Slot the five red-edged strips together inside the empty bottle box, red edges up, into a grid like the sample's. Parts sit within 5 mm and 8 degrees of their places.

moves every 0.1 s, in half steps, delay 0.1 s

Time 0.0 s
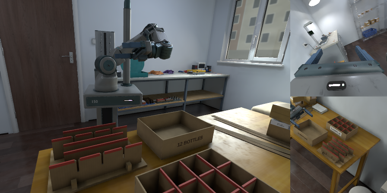C515 R472498415412507453458536583110e509463524

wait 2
R500498500
R501494499500498497500
R504488496501496493500
R504484496502496491500e476468497
R504482493502494491500e470462494
R504478490501494490500e464460495
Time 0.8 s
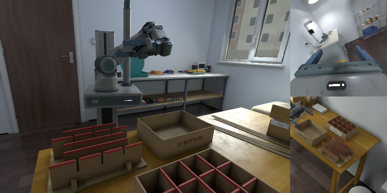C515 R473495414414511451458537583110e504457524

R504474490502494489500e457456494
R502472489505492486500e451450491
R501470484506490484500e444446487
R498470482505492483500e438444482
R493470478505492483500e434444475
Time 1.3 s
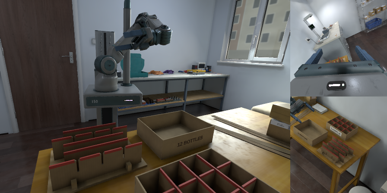C515 R474489411419522446456539581110e494447522

R490472472506492481500e428444469
R487476469509490481500e423446460
R484480464509492481500e418450453
R480486460509492481500e418454444
R478492456512492481500e416458437
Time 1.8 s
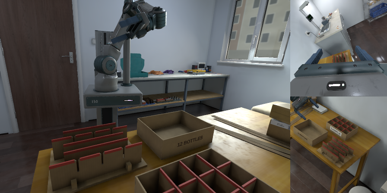C515 R471481403430541442458542580110e469430509

R476502452513492482500e417464427
R476512446513494482500e421472420
R476522443515494484500e424482414
R476530443516494485500e426490409
R477542442518494486500
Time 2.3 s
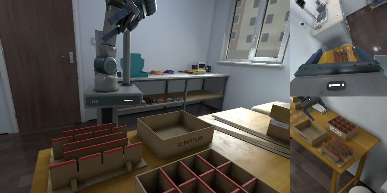C515 R464484389442560444459538583110e447423488

R480552441518496489500
R482560443518496492500
R485568446518496492500
R488576451518496492500e464526408
R491580457518496495500
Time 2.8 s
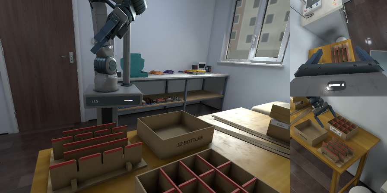C515 R459500374450574454459527587110e433427461

R495582461518494498500
R497584465518494498500
R499582472515496498500
R500580479514496499500
R502576483514496502500
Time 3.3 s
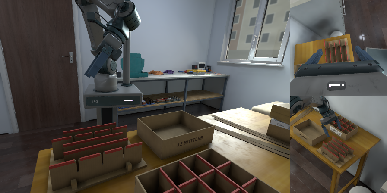C515 R458520365454581464456515589110e429436443

R502570486513496501500
R501564490511496502500
R501556496510498501500
R503546497507498501500
R501534496507498501500
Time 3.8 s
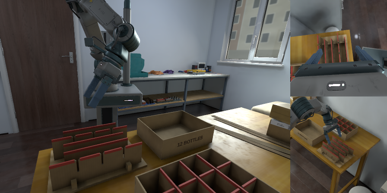C515 R458538361454584472453503588110e429445429

R500524497504498501500e496518480
R501514499
R501506501
hold
hold
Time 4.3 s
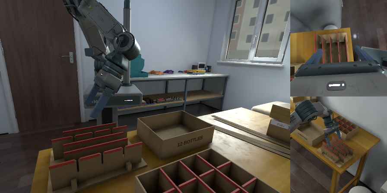C515 R459544361453585474452500588110e429449424

hold
R500508500500500500460
R500520500500500500460
R500536500500500500460
R500544500500500500460
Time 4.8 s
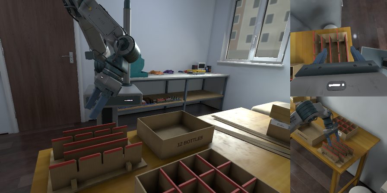C515 R459547361453585474452500588069e429450424

R499542501500500500460
R499534501500500500485
R500522500
R500514500
R500506500
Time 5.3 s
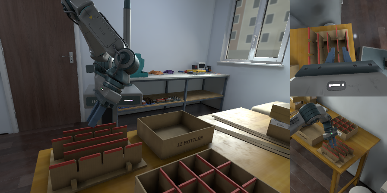C515 R459556361453585475452500588025e430454419

hold
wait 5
R500510497
R501524496e497518486
R501542496
R500552497499500499500
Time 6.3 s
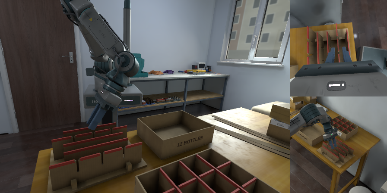C515 R459560360453585475452500588025e430458416

R500544500
R499530501
R500514500
hold
R500500500
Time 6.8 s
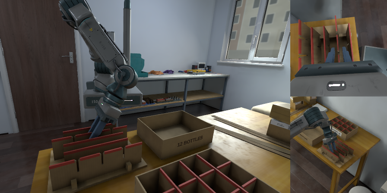C515 R459569360454585474452501588025e431462413

R500500500500500500476
hold
hold
hold
hold
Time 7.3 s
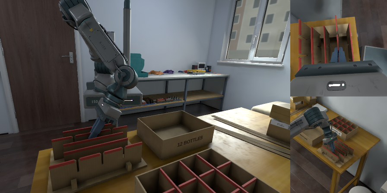C515 R459569360454585474452501588003e431462413

hold
R500486500
R500468500
R500440500e488470525
R501418501e487460535
R515408508e496454540
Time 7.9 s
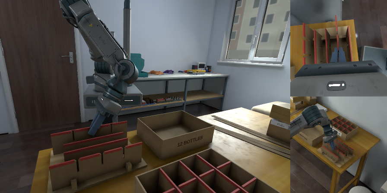C515 R459560360454585474452501588003e429456418

R533412517
R561436531503500500500
R583464543
R596482549501500499500e547498499
R600492550e549506493
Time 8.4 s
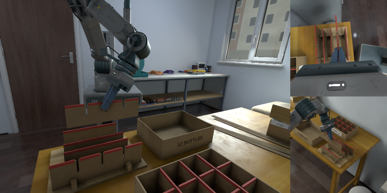C515 R471543366454585475452500588003e435449424

R600496550501500499500e555510493
R600500550501500499500e558514493
R597500551500500497500e561516493
R597502551501500496500e562518494
R597504551e566522495
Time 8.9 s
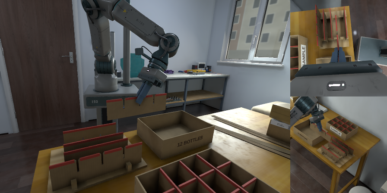C515 R500542381456586475452501588003e453453422

R596506549e569526495
R586510543501500499500
R573512536
R555512529
R539514522
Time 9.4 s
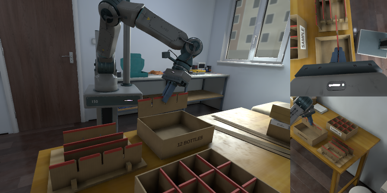C515 R522544392457587476452501588003e467458421

R523512513
R512512505
hold
hold
hold
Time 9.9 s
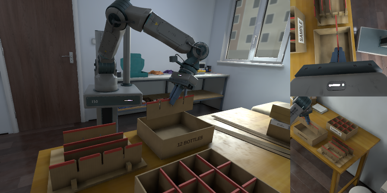C515 R528547395457587476452501588003e473461421

hold
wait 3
R499510501
R499520504
R500522503
R500518500
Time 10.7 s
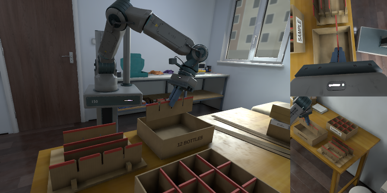C515 R528550395457587476452501588003e474463421

R499516499
R496514499e495510490
R497512500500498500500
R499510499
R501510501499500501500
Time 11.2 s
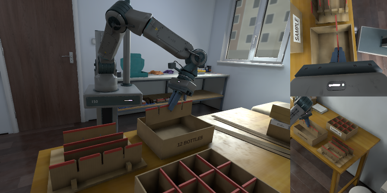C515 R527553395458587476452501587003e473464419

R501512501497500503500
R501518501497500506500
R501524501497500506500
R501534501
R501540501499500501500
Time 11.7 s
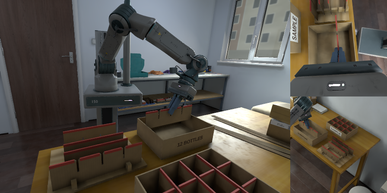C515 R528559395454585474452501588003e477468419

R500544500
R501542499
R500532500
R500522500
R500512500
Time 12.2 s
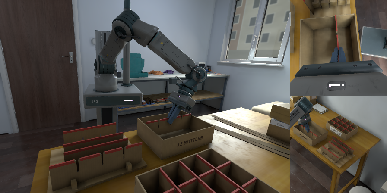C515 R528569395454585474452500588003e480473417

R500506500
hold
hold
hold
R500500500500500500510
R500500500500500500505
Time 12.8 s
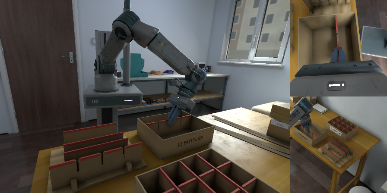C515 R528570395454585474452501588013e481474417

hold
hold
hold
hold
R500500500494510497500
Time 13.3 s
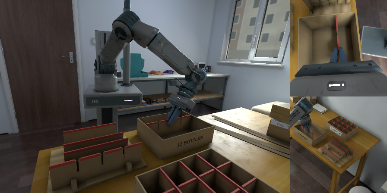C515 R528570395454585474452501588006e481474417

R500500500490518493500e499500499
R499500501491514495500
R497500500
R500500500501500501500
R500500500501498501500
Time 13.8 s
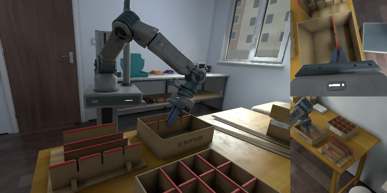C515 R528570395454585474460507591006e480474417

R500500500501496501500
R500498500503494500500
R500500500504494501500
R500500500503494503500
R500500500503494503500
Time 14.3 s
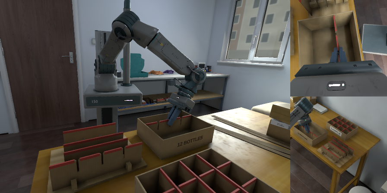C515 R528570395454585474456503589006e480474416

R500500500503494503514
hold
hold
hold
hold
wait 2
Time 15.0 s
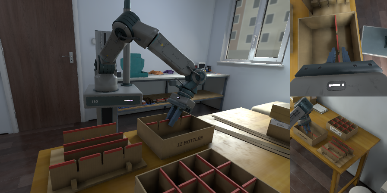C515 R528570395454585474453502588020e481474416

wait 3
R500486500501500499504
R499470499
R496444496500500500500
R490426491
R470426467e459462506
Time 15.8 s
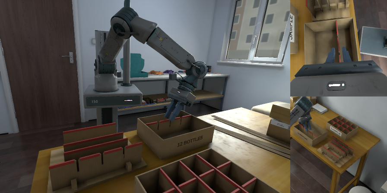C515 R527559394454585474453502588024e477467419

R448442442e446470494
R434462424500500503500e444478490
R431476421e448486488
R428488418e450494487
R427492417497500503500e453498487
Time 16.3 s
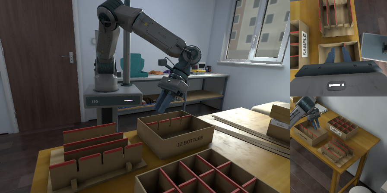C515 R513550378453585474453501588024e466462417

R427496417
R428500418500498503500
R428502418500498503500
R430502417
R428504418499500501500e462520479
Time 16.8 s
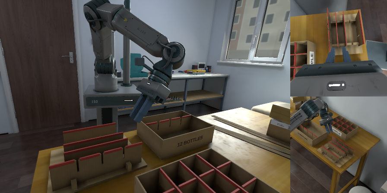C515 R493549356451583473452500588024e454463414

R430508420499500501500
R439512431
R449514443
R463514458499498501500
R472516469
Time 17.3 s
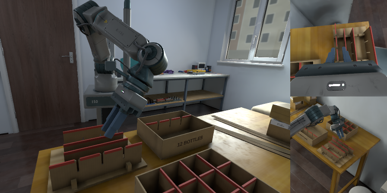C515 R476552337451583473452500588024e446469409

R485516481499500501500
R492512490
R499508499
hold
hold
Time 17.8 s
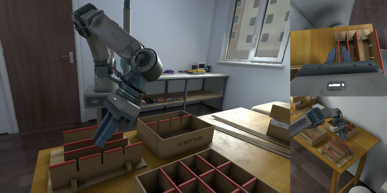C515 R473555334450582472452500588024e445472407

hold
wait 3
R500512500
R500528500
R500546500e499526486
R500556500e499532483
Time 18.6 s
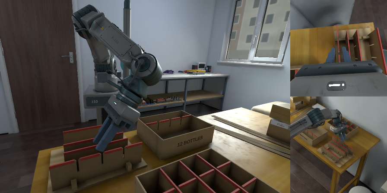C515 R473560334450582472452500588024e445475405

R499550499
R500536500
R500516500
hold
R500500500
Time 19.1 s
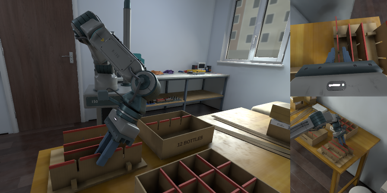C515 R473568334450582472452500588024e446479403

R500500500500500500476
hold
hold
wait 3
R499488501
R500474500
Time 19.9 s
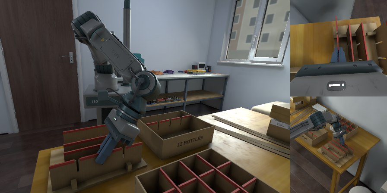C515 R473568333450582472452500588003e446479403

R500448500
R501426501
R506412505e491458522
R516410512e495460523
R540432531
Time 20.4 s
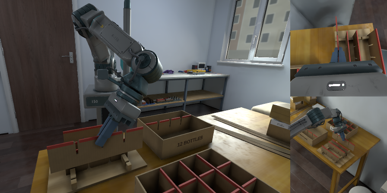C515 R473553334450582472452501588003e445471407

R565456551500500500500
R578476563501500499500
R580486564
R580494564501500499500e539496511
R581498563501500499500e540502509
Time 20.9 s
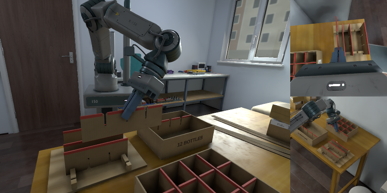C515 R492542349451583472452501588003e454464413

R580500564e543504509
R581500566501500499500
R581504566503500497500
R581506563
R579506561
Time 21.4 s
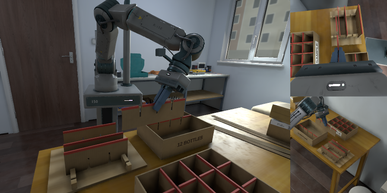C515 R512542364452584473452500588003e465464416

R575508560500500497500e550516510
R565512554
R552516541501500499500
R540518531
R527518521
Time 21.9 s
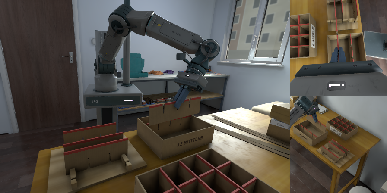C515 R531545379454585474452501588003e478468419

R513514512
R507512507
hold
hold
hold
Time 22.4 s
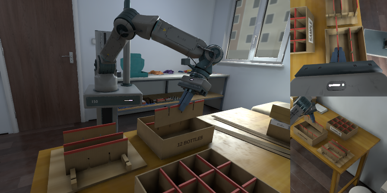C515 R535548382454585474452500588003e482471419

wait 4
R500506500
R500512500499500499500
R500514500
R497512500
R496512499
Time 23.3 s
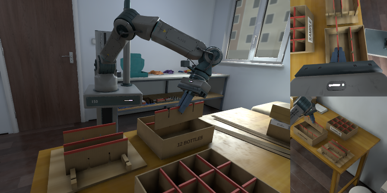C515 R535550382454585474452501588003e482471419

R497512497
R499512499
R499510499
R500510500499500501500
R501512501499500504500
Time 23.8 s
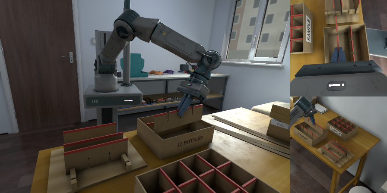C515 R534554382454585474452501588003e482473418

R503518503497500506500
R503524503497500506500
R501532501e511524494
R500540500499500501500e507526490
R500544500e508526491
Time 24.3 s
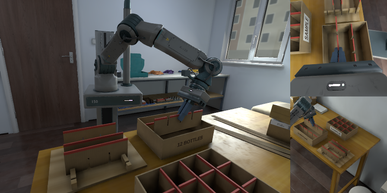C515 R535560382451582472452501588003e485478417

R500542500
R500532500
R500520500
R500512500
R500508500
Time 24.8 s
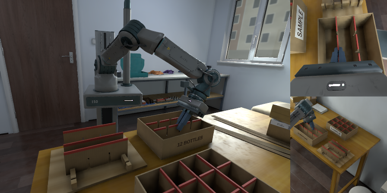C515 R535569382451582472452501588003e487482416

hold
hold
hold
hold
hold
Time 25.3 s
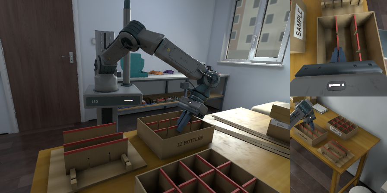C515 R535570382451582472452501588003e487483416

R500500500500500500510
R500500500500500500505
R500500500497506497500
R500500500491514495500
R500500500490516496500
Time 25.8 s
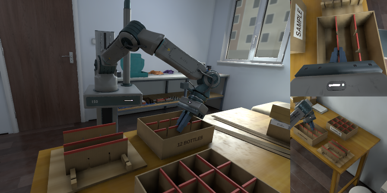C515 R535570382451582472453502588006e487483416

R499500501494510497500
R499500499499502499500
R499500499501498501500
R500500500501496501500
R500500500503494500500
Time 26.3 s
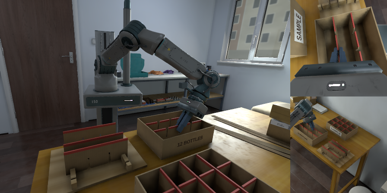C515 R535570382450582472459507591006e488482417

R500498500504494501500
R500500500503496503500
R500500500503494503500
R497500500504494501500
R497500500504496501514
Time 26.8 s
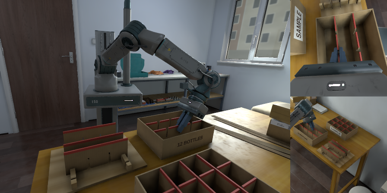C515 R535570382451582472454503589006e487482416

R500500500501498501500
hold
hold
hold
hold
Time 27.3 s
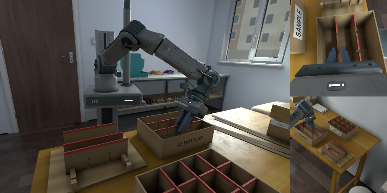C515 R535570382451582472453502588020e487482416

hold
hold
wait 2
R500488500500500500504
R500472500
R499446499e486474503
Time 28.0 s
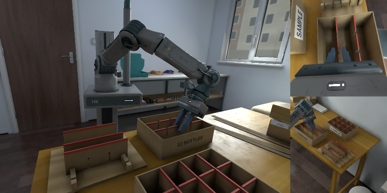C515 R535567382450582472453502588024e487481417

R491428495e476462505
R465428479e459454501
R439440463
R421458453
R414472449
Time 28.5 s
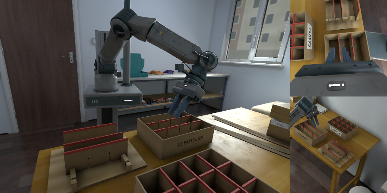C515 R524551375451582472453502588024e475469417

R411486446501500499500e430472488
R410492445e430480485
R410496445e434484489
R411500446501498501500e440488492
R411502446e442490493
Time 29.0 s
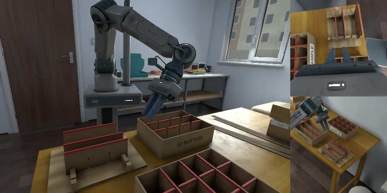C515 R499549361451583472452501588024e457463414

R408504446e443492494
R410506448e446496494
R416508450e449500494
R427510455501500499500
R437512462
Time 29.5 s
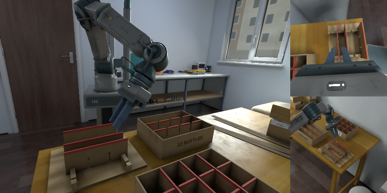C515 R476551347451583473452501588024e443463412

R453516471
R469518480
R483516490
R493512496
R497506500
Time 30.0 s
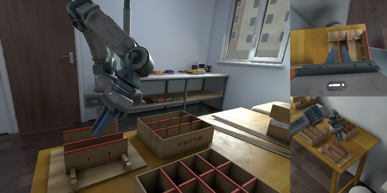C515 R468555343451583473452501588024e439465411

R500502500
hold
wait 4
R500512500
R500528500
R500546500
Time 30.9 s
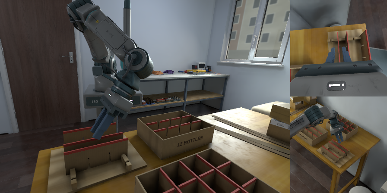C515 R468557343451583473452501588024e440466410

R501558501499500501500e503532481
R500552500
R500536500
R500514500
hold
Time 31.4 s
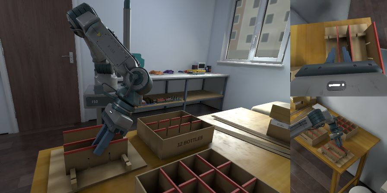C515 R468568343451583472452501588024e441472406

R500500500
R500500500499500499476
hold
R499500501500500500500
hold
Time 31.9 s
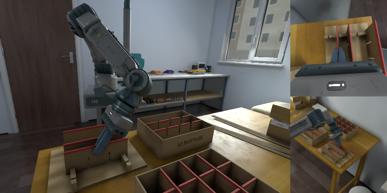C515 R468569343451583472452502588003e441472407

R500500500
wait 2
R500486500
R499470499
R500442500
R501420501
R509410505501494499500e489454530
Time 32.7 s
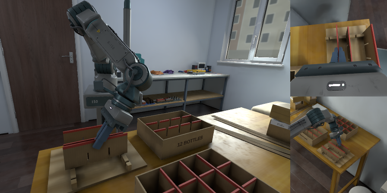C515 R468562343451583472452502588003e440468409

R519414512501488499500e489454530
R538438524500476500500e497458530
R554464536501468501500e504464528
R559482540501464501500e507472525
R557488538500462500500e504474522
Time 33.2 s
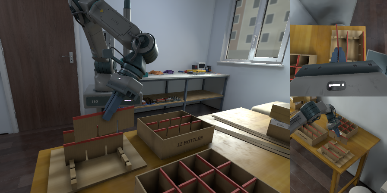C515 R478543349458583463436501576003e440455418

R556494537501462499500
R553496534501462499500
R553498534500462500500
R553498534500462500500
R551500533503464500500
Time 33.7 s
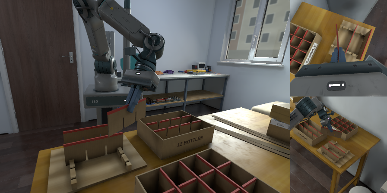C515 R493542358473583451413501549003e441450423

R550500532503464500500e496494507
R550500534501462499500e495494506
R550500534501462499500e496494507
R551500536500462500500e500494506
R553502534500462500500
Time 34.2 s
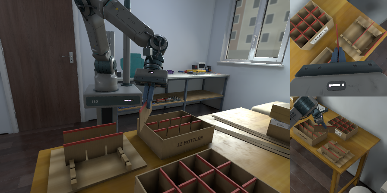C515 R506542367491583446401500516003e440448425

R553502537501462499500
R553502537501464499500
R554504538500464500500
R556504540500464500500e505508494
R551506539503466500500
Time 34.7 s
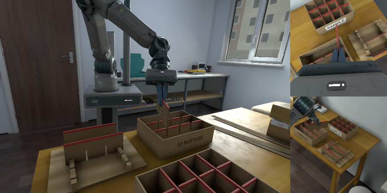C515 R520542376508583446401500485003e442447426

R547508535503470500500
R543510531500474500500
R537510528500478500500
R528510523501482499500
R521512516501488499500
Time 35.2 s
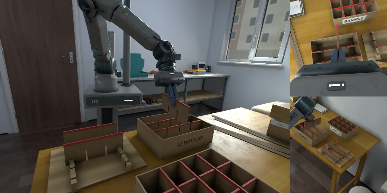C515 R533545386523584451409500458003e444450423

R513512509500492500500
R506510505500494500500
R501506501
hold
hold
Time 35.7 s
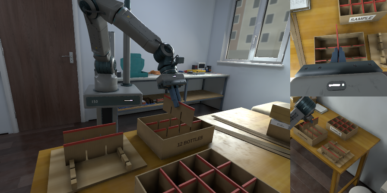C515 R535547388526584453412500452003e445451422

hold
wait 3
R499510501
R496518502
R496520502e502512489
R499518501e502512489
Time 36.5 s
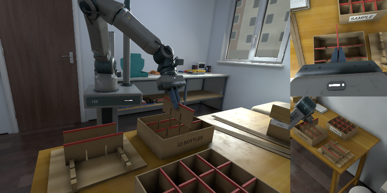C515 R535550388526584452412500452003e446453421

R500516500e505510491
R501510499e505508494
R501506499497500500500
R500506500496500499500
R500508503497500497500
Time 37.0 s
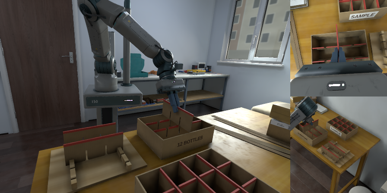C515 R535553388526584452412500453003e447454419

R497510503497500497500
R499514501
R499518501
R500520500
R500520500
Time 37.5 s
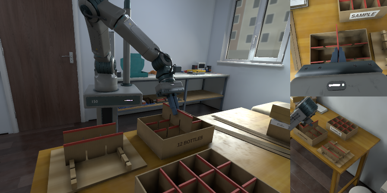C515 R535556388527582450412500452003e448456418

R500520500
R500518500
R500516500
R500514500
R500514500
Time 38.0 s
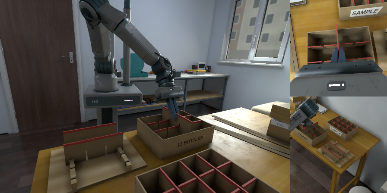C515 R535561388527582450412500453003e449459416

R499514499
R499514499
R500512500
R500510500
hold
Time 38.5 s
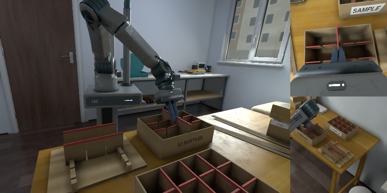C515 R535564388527582450412500453003e450460415

hold
hold
R501498499
R500496497
R501496496
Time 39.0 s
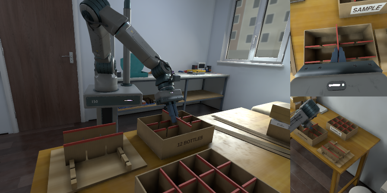C515 R535564388527582450412500453003e450460415

hold
R501504499
R500508500e500512492
R499510501
R497510503
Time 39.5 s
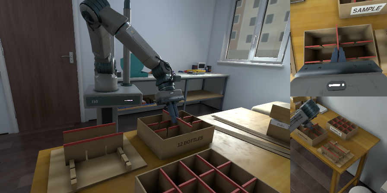C515 R535564388527582450412500453003e450462414

R499510504
R497514506
R497516506
R496518504
R499512501
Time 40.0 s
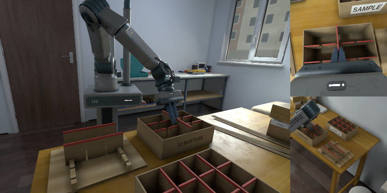C515 R535565388527582450412500453003e450462413

hold
hold
R499514501
R500518500
R500522500
R500526500500498500500
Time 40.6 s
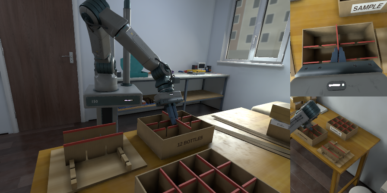C515 R535566388527582450412500453003e451463413

R499528501
R500520500
R499510501
hold
hold
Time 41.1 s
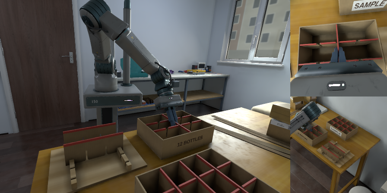C515 R535570388528581449412500452003e451465412

hold
R500506500503500503521
hold
hold
hold
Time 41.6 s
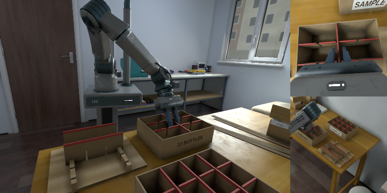C515 R535570388527582450412500452024e452466411

hold
R500490500
R500476500
R496452499500502500500
R493430496500506500500e477454531
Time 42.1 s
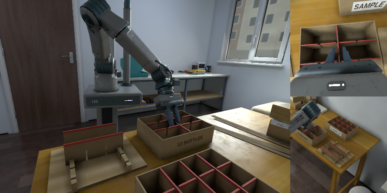C515 R535567388527582450412500452024e451464413

R475426486500516500500
R455440472501528499500
R440458465501536499500
R436474463500540500500
R436484463500540500500e482488511
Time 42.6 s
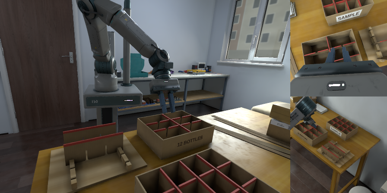C515 R524551382516582446404501473024e444452421

R439490466501538501500
R439494466501538501500
R442496469500538500500
R443496470500538500500
R442498469500538500500e490504496
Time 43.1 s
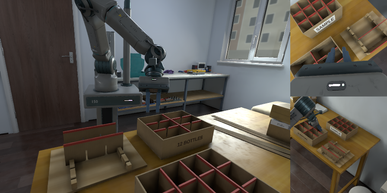C515 R508549373497583444400501508024e441449424

R443500470500538500500
R445502471500538500500
R443500473501538501500
R443500473501538501500
R442502472500538500500e491512489
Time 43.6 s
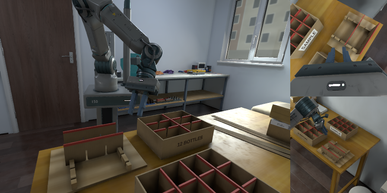C515 R492549366477583450410501543024e439450423

R443504470500538500500e489514485
R441504470500538500500e491514486
R441504470500538500500e491514486
R443506473500536500500e491516486
R446508473501532501500e491516486
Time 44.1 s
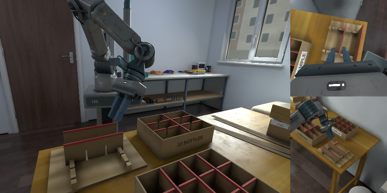C515 R477550358462584461430502572024e436453420

R452510475501526501500e491516486
R457510479500524500500e491516486
R467512483500518500500
R474516487500514500500
R484514494500510500500
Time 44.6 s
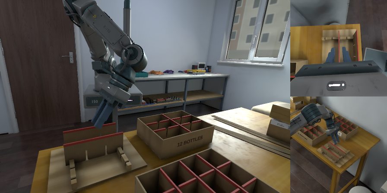C515 R465553352454584471448501585024e434458416

R491512498500506500500
R499508499499504501500
hold
R500500500500500500500
hold
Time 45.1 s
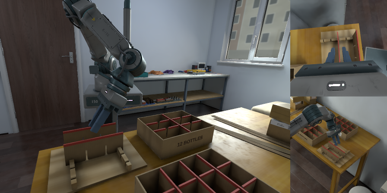C515 R464555351452584473452501588024e434460415

hold
hold
hold
R500512500
R500526500
R500546500
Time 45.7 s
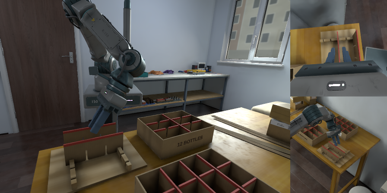C515 R463557351453584473452501588024e434460414

R500558500
R500550500e502530480
R500534500
R500516500
hold
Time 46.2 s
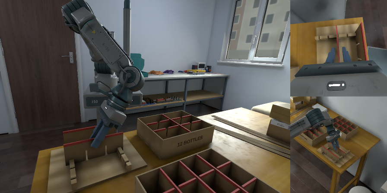C515 R463569351453584473452501588024e435467409

hold
R500498500500500500476
hold
R500500500
hold
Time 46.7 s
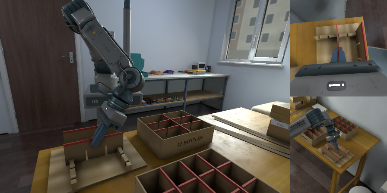C515 R464569351453584473452501588003e435467409

hold
hold
R499488499
R499472499
R500446500
R501424501
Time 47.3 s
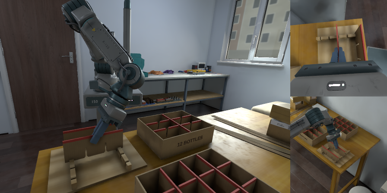C515 R463563351453584473452501588003e435463412

R510410507500496500500e490454534
R522410512500490500500e492454536
R545436522500478500500e504462534
R567464534501468499500e514470526
R575482539503464500500e518478519
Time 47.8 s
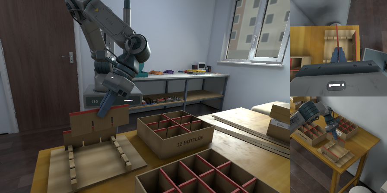C515 R473544356458584466439501579003e435453421

R573488536503464500500e516484515
R570494533501464499500e513488512
R567496534501462499500e512490511
R565496535500462500500e513490509
R564498531500464500500e513494506
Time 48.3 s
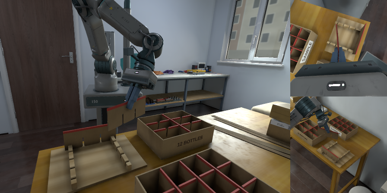C515 R490542365470585456417500556003e438450423

R564500531503464500500
R562500532503464500500
R562500532501464499500
R561500531501464499500
R562500532501462499500e506504497
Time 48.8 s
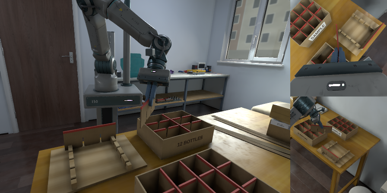C515 R509542374488585449403499522003e443448425

R563502535501462499500
R563504535501464499500
R564504534503464500500
R567504536503464500500
R567504536501464499500e516514488
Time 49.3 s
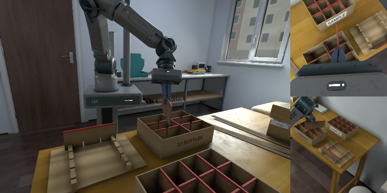C515 R524543382504586449400499491003e445449424

R567506536501464499500e518518484
R567508536501466499500e522518485
R560510535501470499500e525518487
R551512530500476500500e524518489
R541514524500482500500
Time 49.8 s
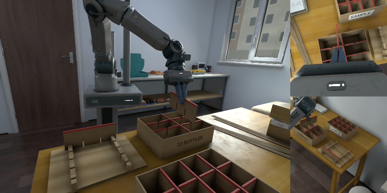C515 R543545392520586454408500460003e453455420

R531516520501486499500
R519514512501490499500
R507512504500494500500
R503508500500496500500
R501502501
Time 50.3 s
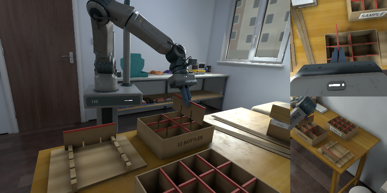C515 R548548395524586456412500452003e455457419

hold
hold
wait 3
R500506500
R500512500
R500514500
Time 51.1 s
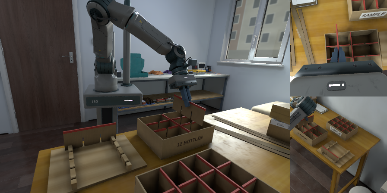C515 R548550395524586456412500452003e456458418

R500512500
R500512497
R503514494
R501516496
R500518500499502499500
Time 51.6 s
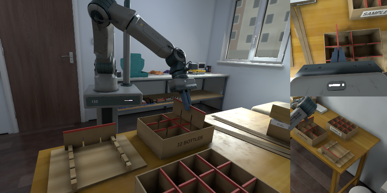C515 R548553395524586456412500452003e457460417

R499524504494500497500
R497534506493500496500e511514491
R497538503494500497500e509520487
R499536501497500497500
R499534501
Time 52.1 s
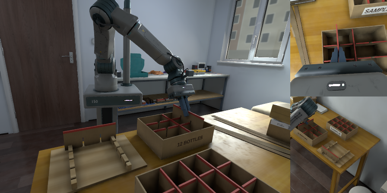C515 R548560395526584452412500452003e459462415

R499530501
R500528500
R500528500
R500524500
R499520499
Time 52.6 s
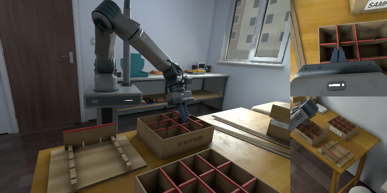C515 R548567395527583452412501452003e462466413

R499516499
R499514499
hold
hold
hold
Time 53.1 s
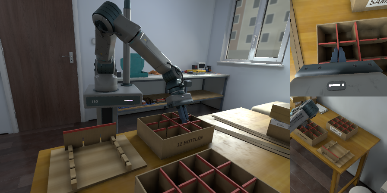C515 R548570395527583452412501452003e463468412

hold
R499506499500500500521
hold
R501502499
hold
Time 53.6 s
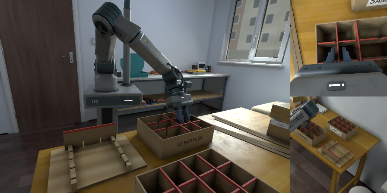C515 R548570395527584452412501452024e463469412

R500498500
R500490500
R500478500
R496456499500502500500e484476512
R493434496500504500500e474462520
R471426490500512500500e467450527
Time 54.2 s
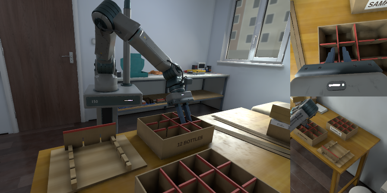C515 R547564395526583452412501453024e459463415

R442436480500526500500e457448529
R421456474501534501500e456456528
R417472473501536501500e460466523
R418482474500538500500e464474519
R422488475500538500500
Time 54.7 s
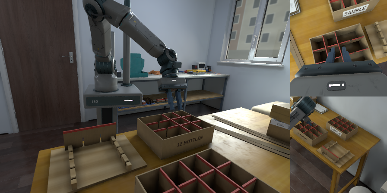C515 R530551390513584447403501478024e448452422

R424494477501538501500
R425496478501538501500
R425498478500538500500
R427498477500538500500e475492507
R428498478501536499500e475496504
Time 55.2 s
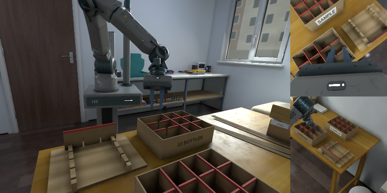C515 R512549384496584446400501510024e443448425

R430500479503536500500e478494504
R430500482501536501500e482494505
R428502481500538500500e482496505
R427502479500538500500e480498504
R428500481500538500500e479498502
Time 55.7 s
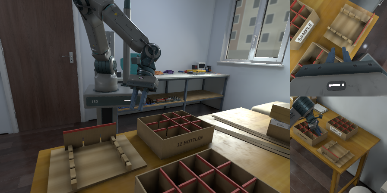C515 R492549379479585452410502543024e437447427

R427502482501538501500e479500500
R424504480501536501500e476502500
R424506480500536500500e476502500
R423508481500536500500e474504498
R428508481501532501500
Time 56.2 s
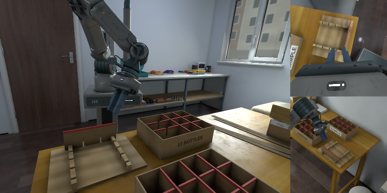C515 R472550374464585462430501571024e431447427

R435512482503526500500
R448512485500522500500
R457514491500518500500
R471514493500512500500
R484514497500508500500
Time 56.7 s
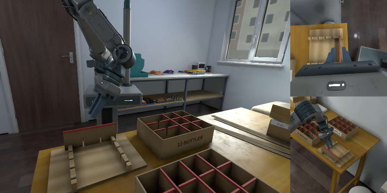C515 R455554369456586474450501586024e425449425

R496510499
hold
hold
hold
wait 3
R500512500
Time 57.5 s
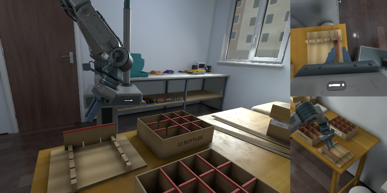C515 R454555369455586475452501588024e425450425

R500528500
R500548500e499530472
R500558500
R500552500
R500534500
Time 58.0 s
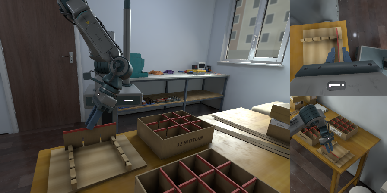C515 R454565369455586475452501588024e426455419

R500516500
hold
hold
R501498501500500500476
hold
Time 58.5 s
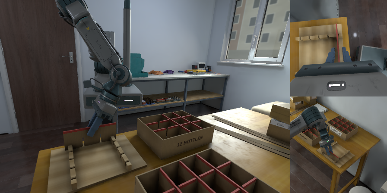C515 R454569369455586475452501588024e426458417

R500500500
hold
hold
hold
R500486500
R500468500
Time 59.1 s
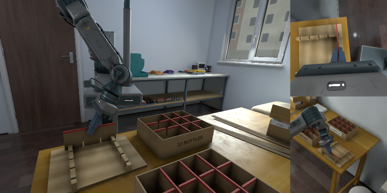C515 R454569369455586475452501588003e426457418

R500440500
R500420500e489456542
R510410501500494500500e490454547
R523416502500484500500e498458547
R541440505501474501500e506468535
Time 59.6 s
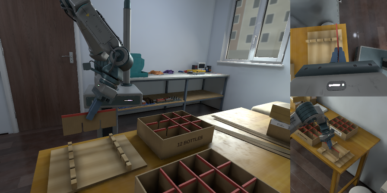C515 R455553369456586474450501587003e425448426

R554466509503466500500e511480521
R561484510501462499500e509490511
R560490508501462499500
R557494509501462499500
R557496509501462499500
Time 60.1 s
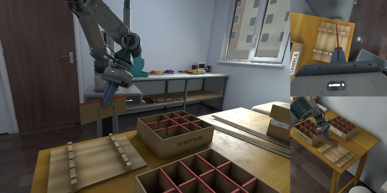C515 R469543371466586463426500568003e427443432

R557498509500460500500
R556500510500460500500
R554500509501462499500
R554500509503462500500e497506492
R551500509503462500500e495508490
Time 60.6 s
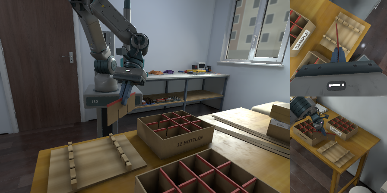C515 R484542373481586453407500537003e429443432

R551502509501462499500e497508492
R553502510501462499500e498508490
R556502510501462499500e501510487
R557504511501462499500e501512484
R556504513501462499500e502514483
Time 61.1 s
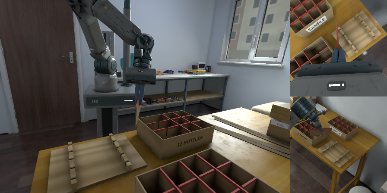C515 R500543376500587451400499498003e429446428

R554504512501464499500e503516481
R552506512501466499500e505518480
R549508512500470500500e506518481
R544508511500474500500
R537510510501478499500
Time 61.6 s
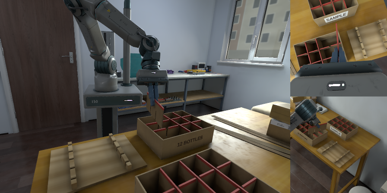C515 R514544379515588454405500468003e431450423

R531512507501480499500
R523512505500484500500
R517514505500490500500
R510512504500492500500
R504508501
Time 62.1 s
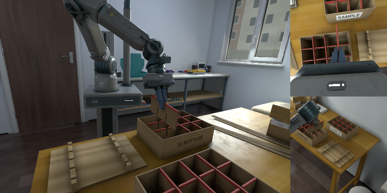C515 R521548381522588457411500454003e432454420

R500504500
hold
hold
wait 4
R500506500
R503512500503498500500
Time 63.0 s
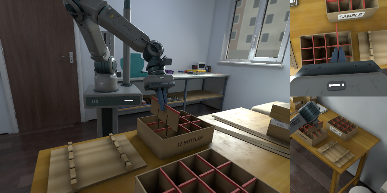C515 R521549381522588458412500453003e433454419

R503516500
R501514499
R500512497
R501512496
R503514497499500499500
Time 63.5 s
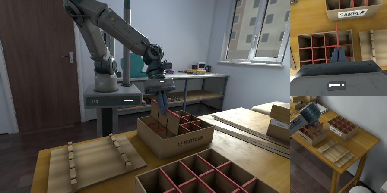C515 R522553380523588459412501452003e433456417

R500518500e504510490
R497526503494500497500e502512489
R496534504493500496500
R497538503494500497500
R497536503496500499500
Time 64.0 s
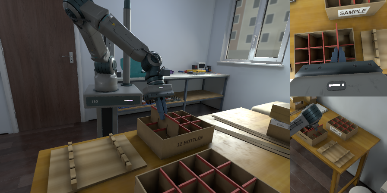C515 R521560381525586455412501452003e435459415

R499534501
R499530501
R500528500
R499526499
R499522499
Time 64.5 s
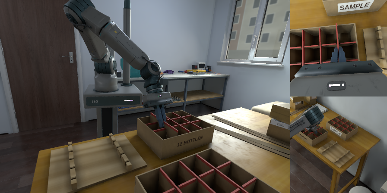C515 R521566381525585454412500452003e436463412

R499518499
R500516500
R500512500
R499508499
hold
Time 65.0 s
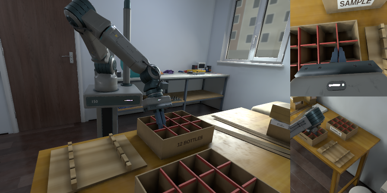C515 R521570381525585454412500452003e437466410

hold
R499504499500502500521
hold
R499504499500500500500
R500500500
R500494500e497500500
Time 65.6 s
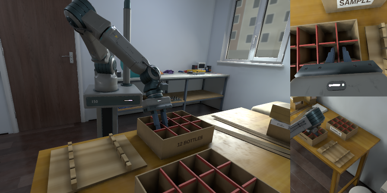C515 R521571381525585454412500452024e437466410

R500484500e493494505
R500468500e492480515
R500448500e490464526
R499430504500500500512e486450536
R493416510e480442546
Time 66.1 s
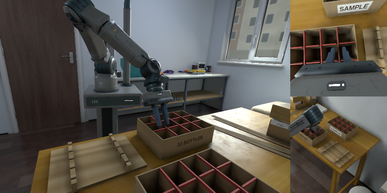C515 R521562381525585454412500452024e436462413

R487414523500500500535e474440555
R479418535e469440561
R475428542500500500505e470444562
R475442542e472452558
R480458536
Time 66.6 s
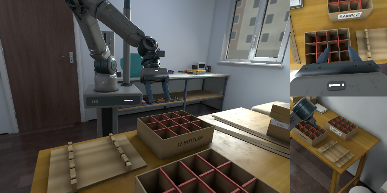C515 R516540390525585454412500452064e427444431

R487472523
R492486512
hold
hold
R501500501
hold
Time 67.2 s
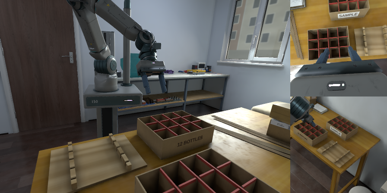C515 R514536394525585454412500452064e425440436

hold
hold
hold
hold
hold
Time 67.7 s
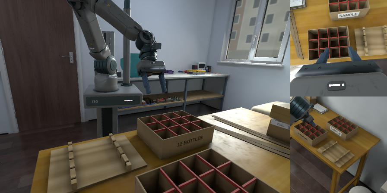C515 R514536394525585454412500452064e425440436

hold
hold
hold
hold
hold
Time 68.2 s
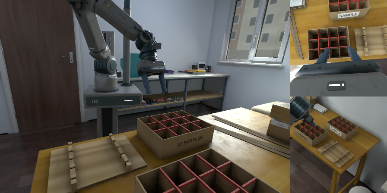C515 R514536394525585454412500452064e425440436

done
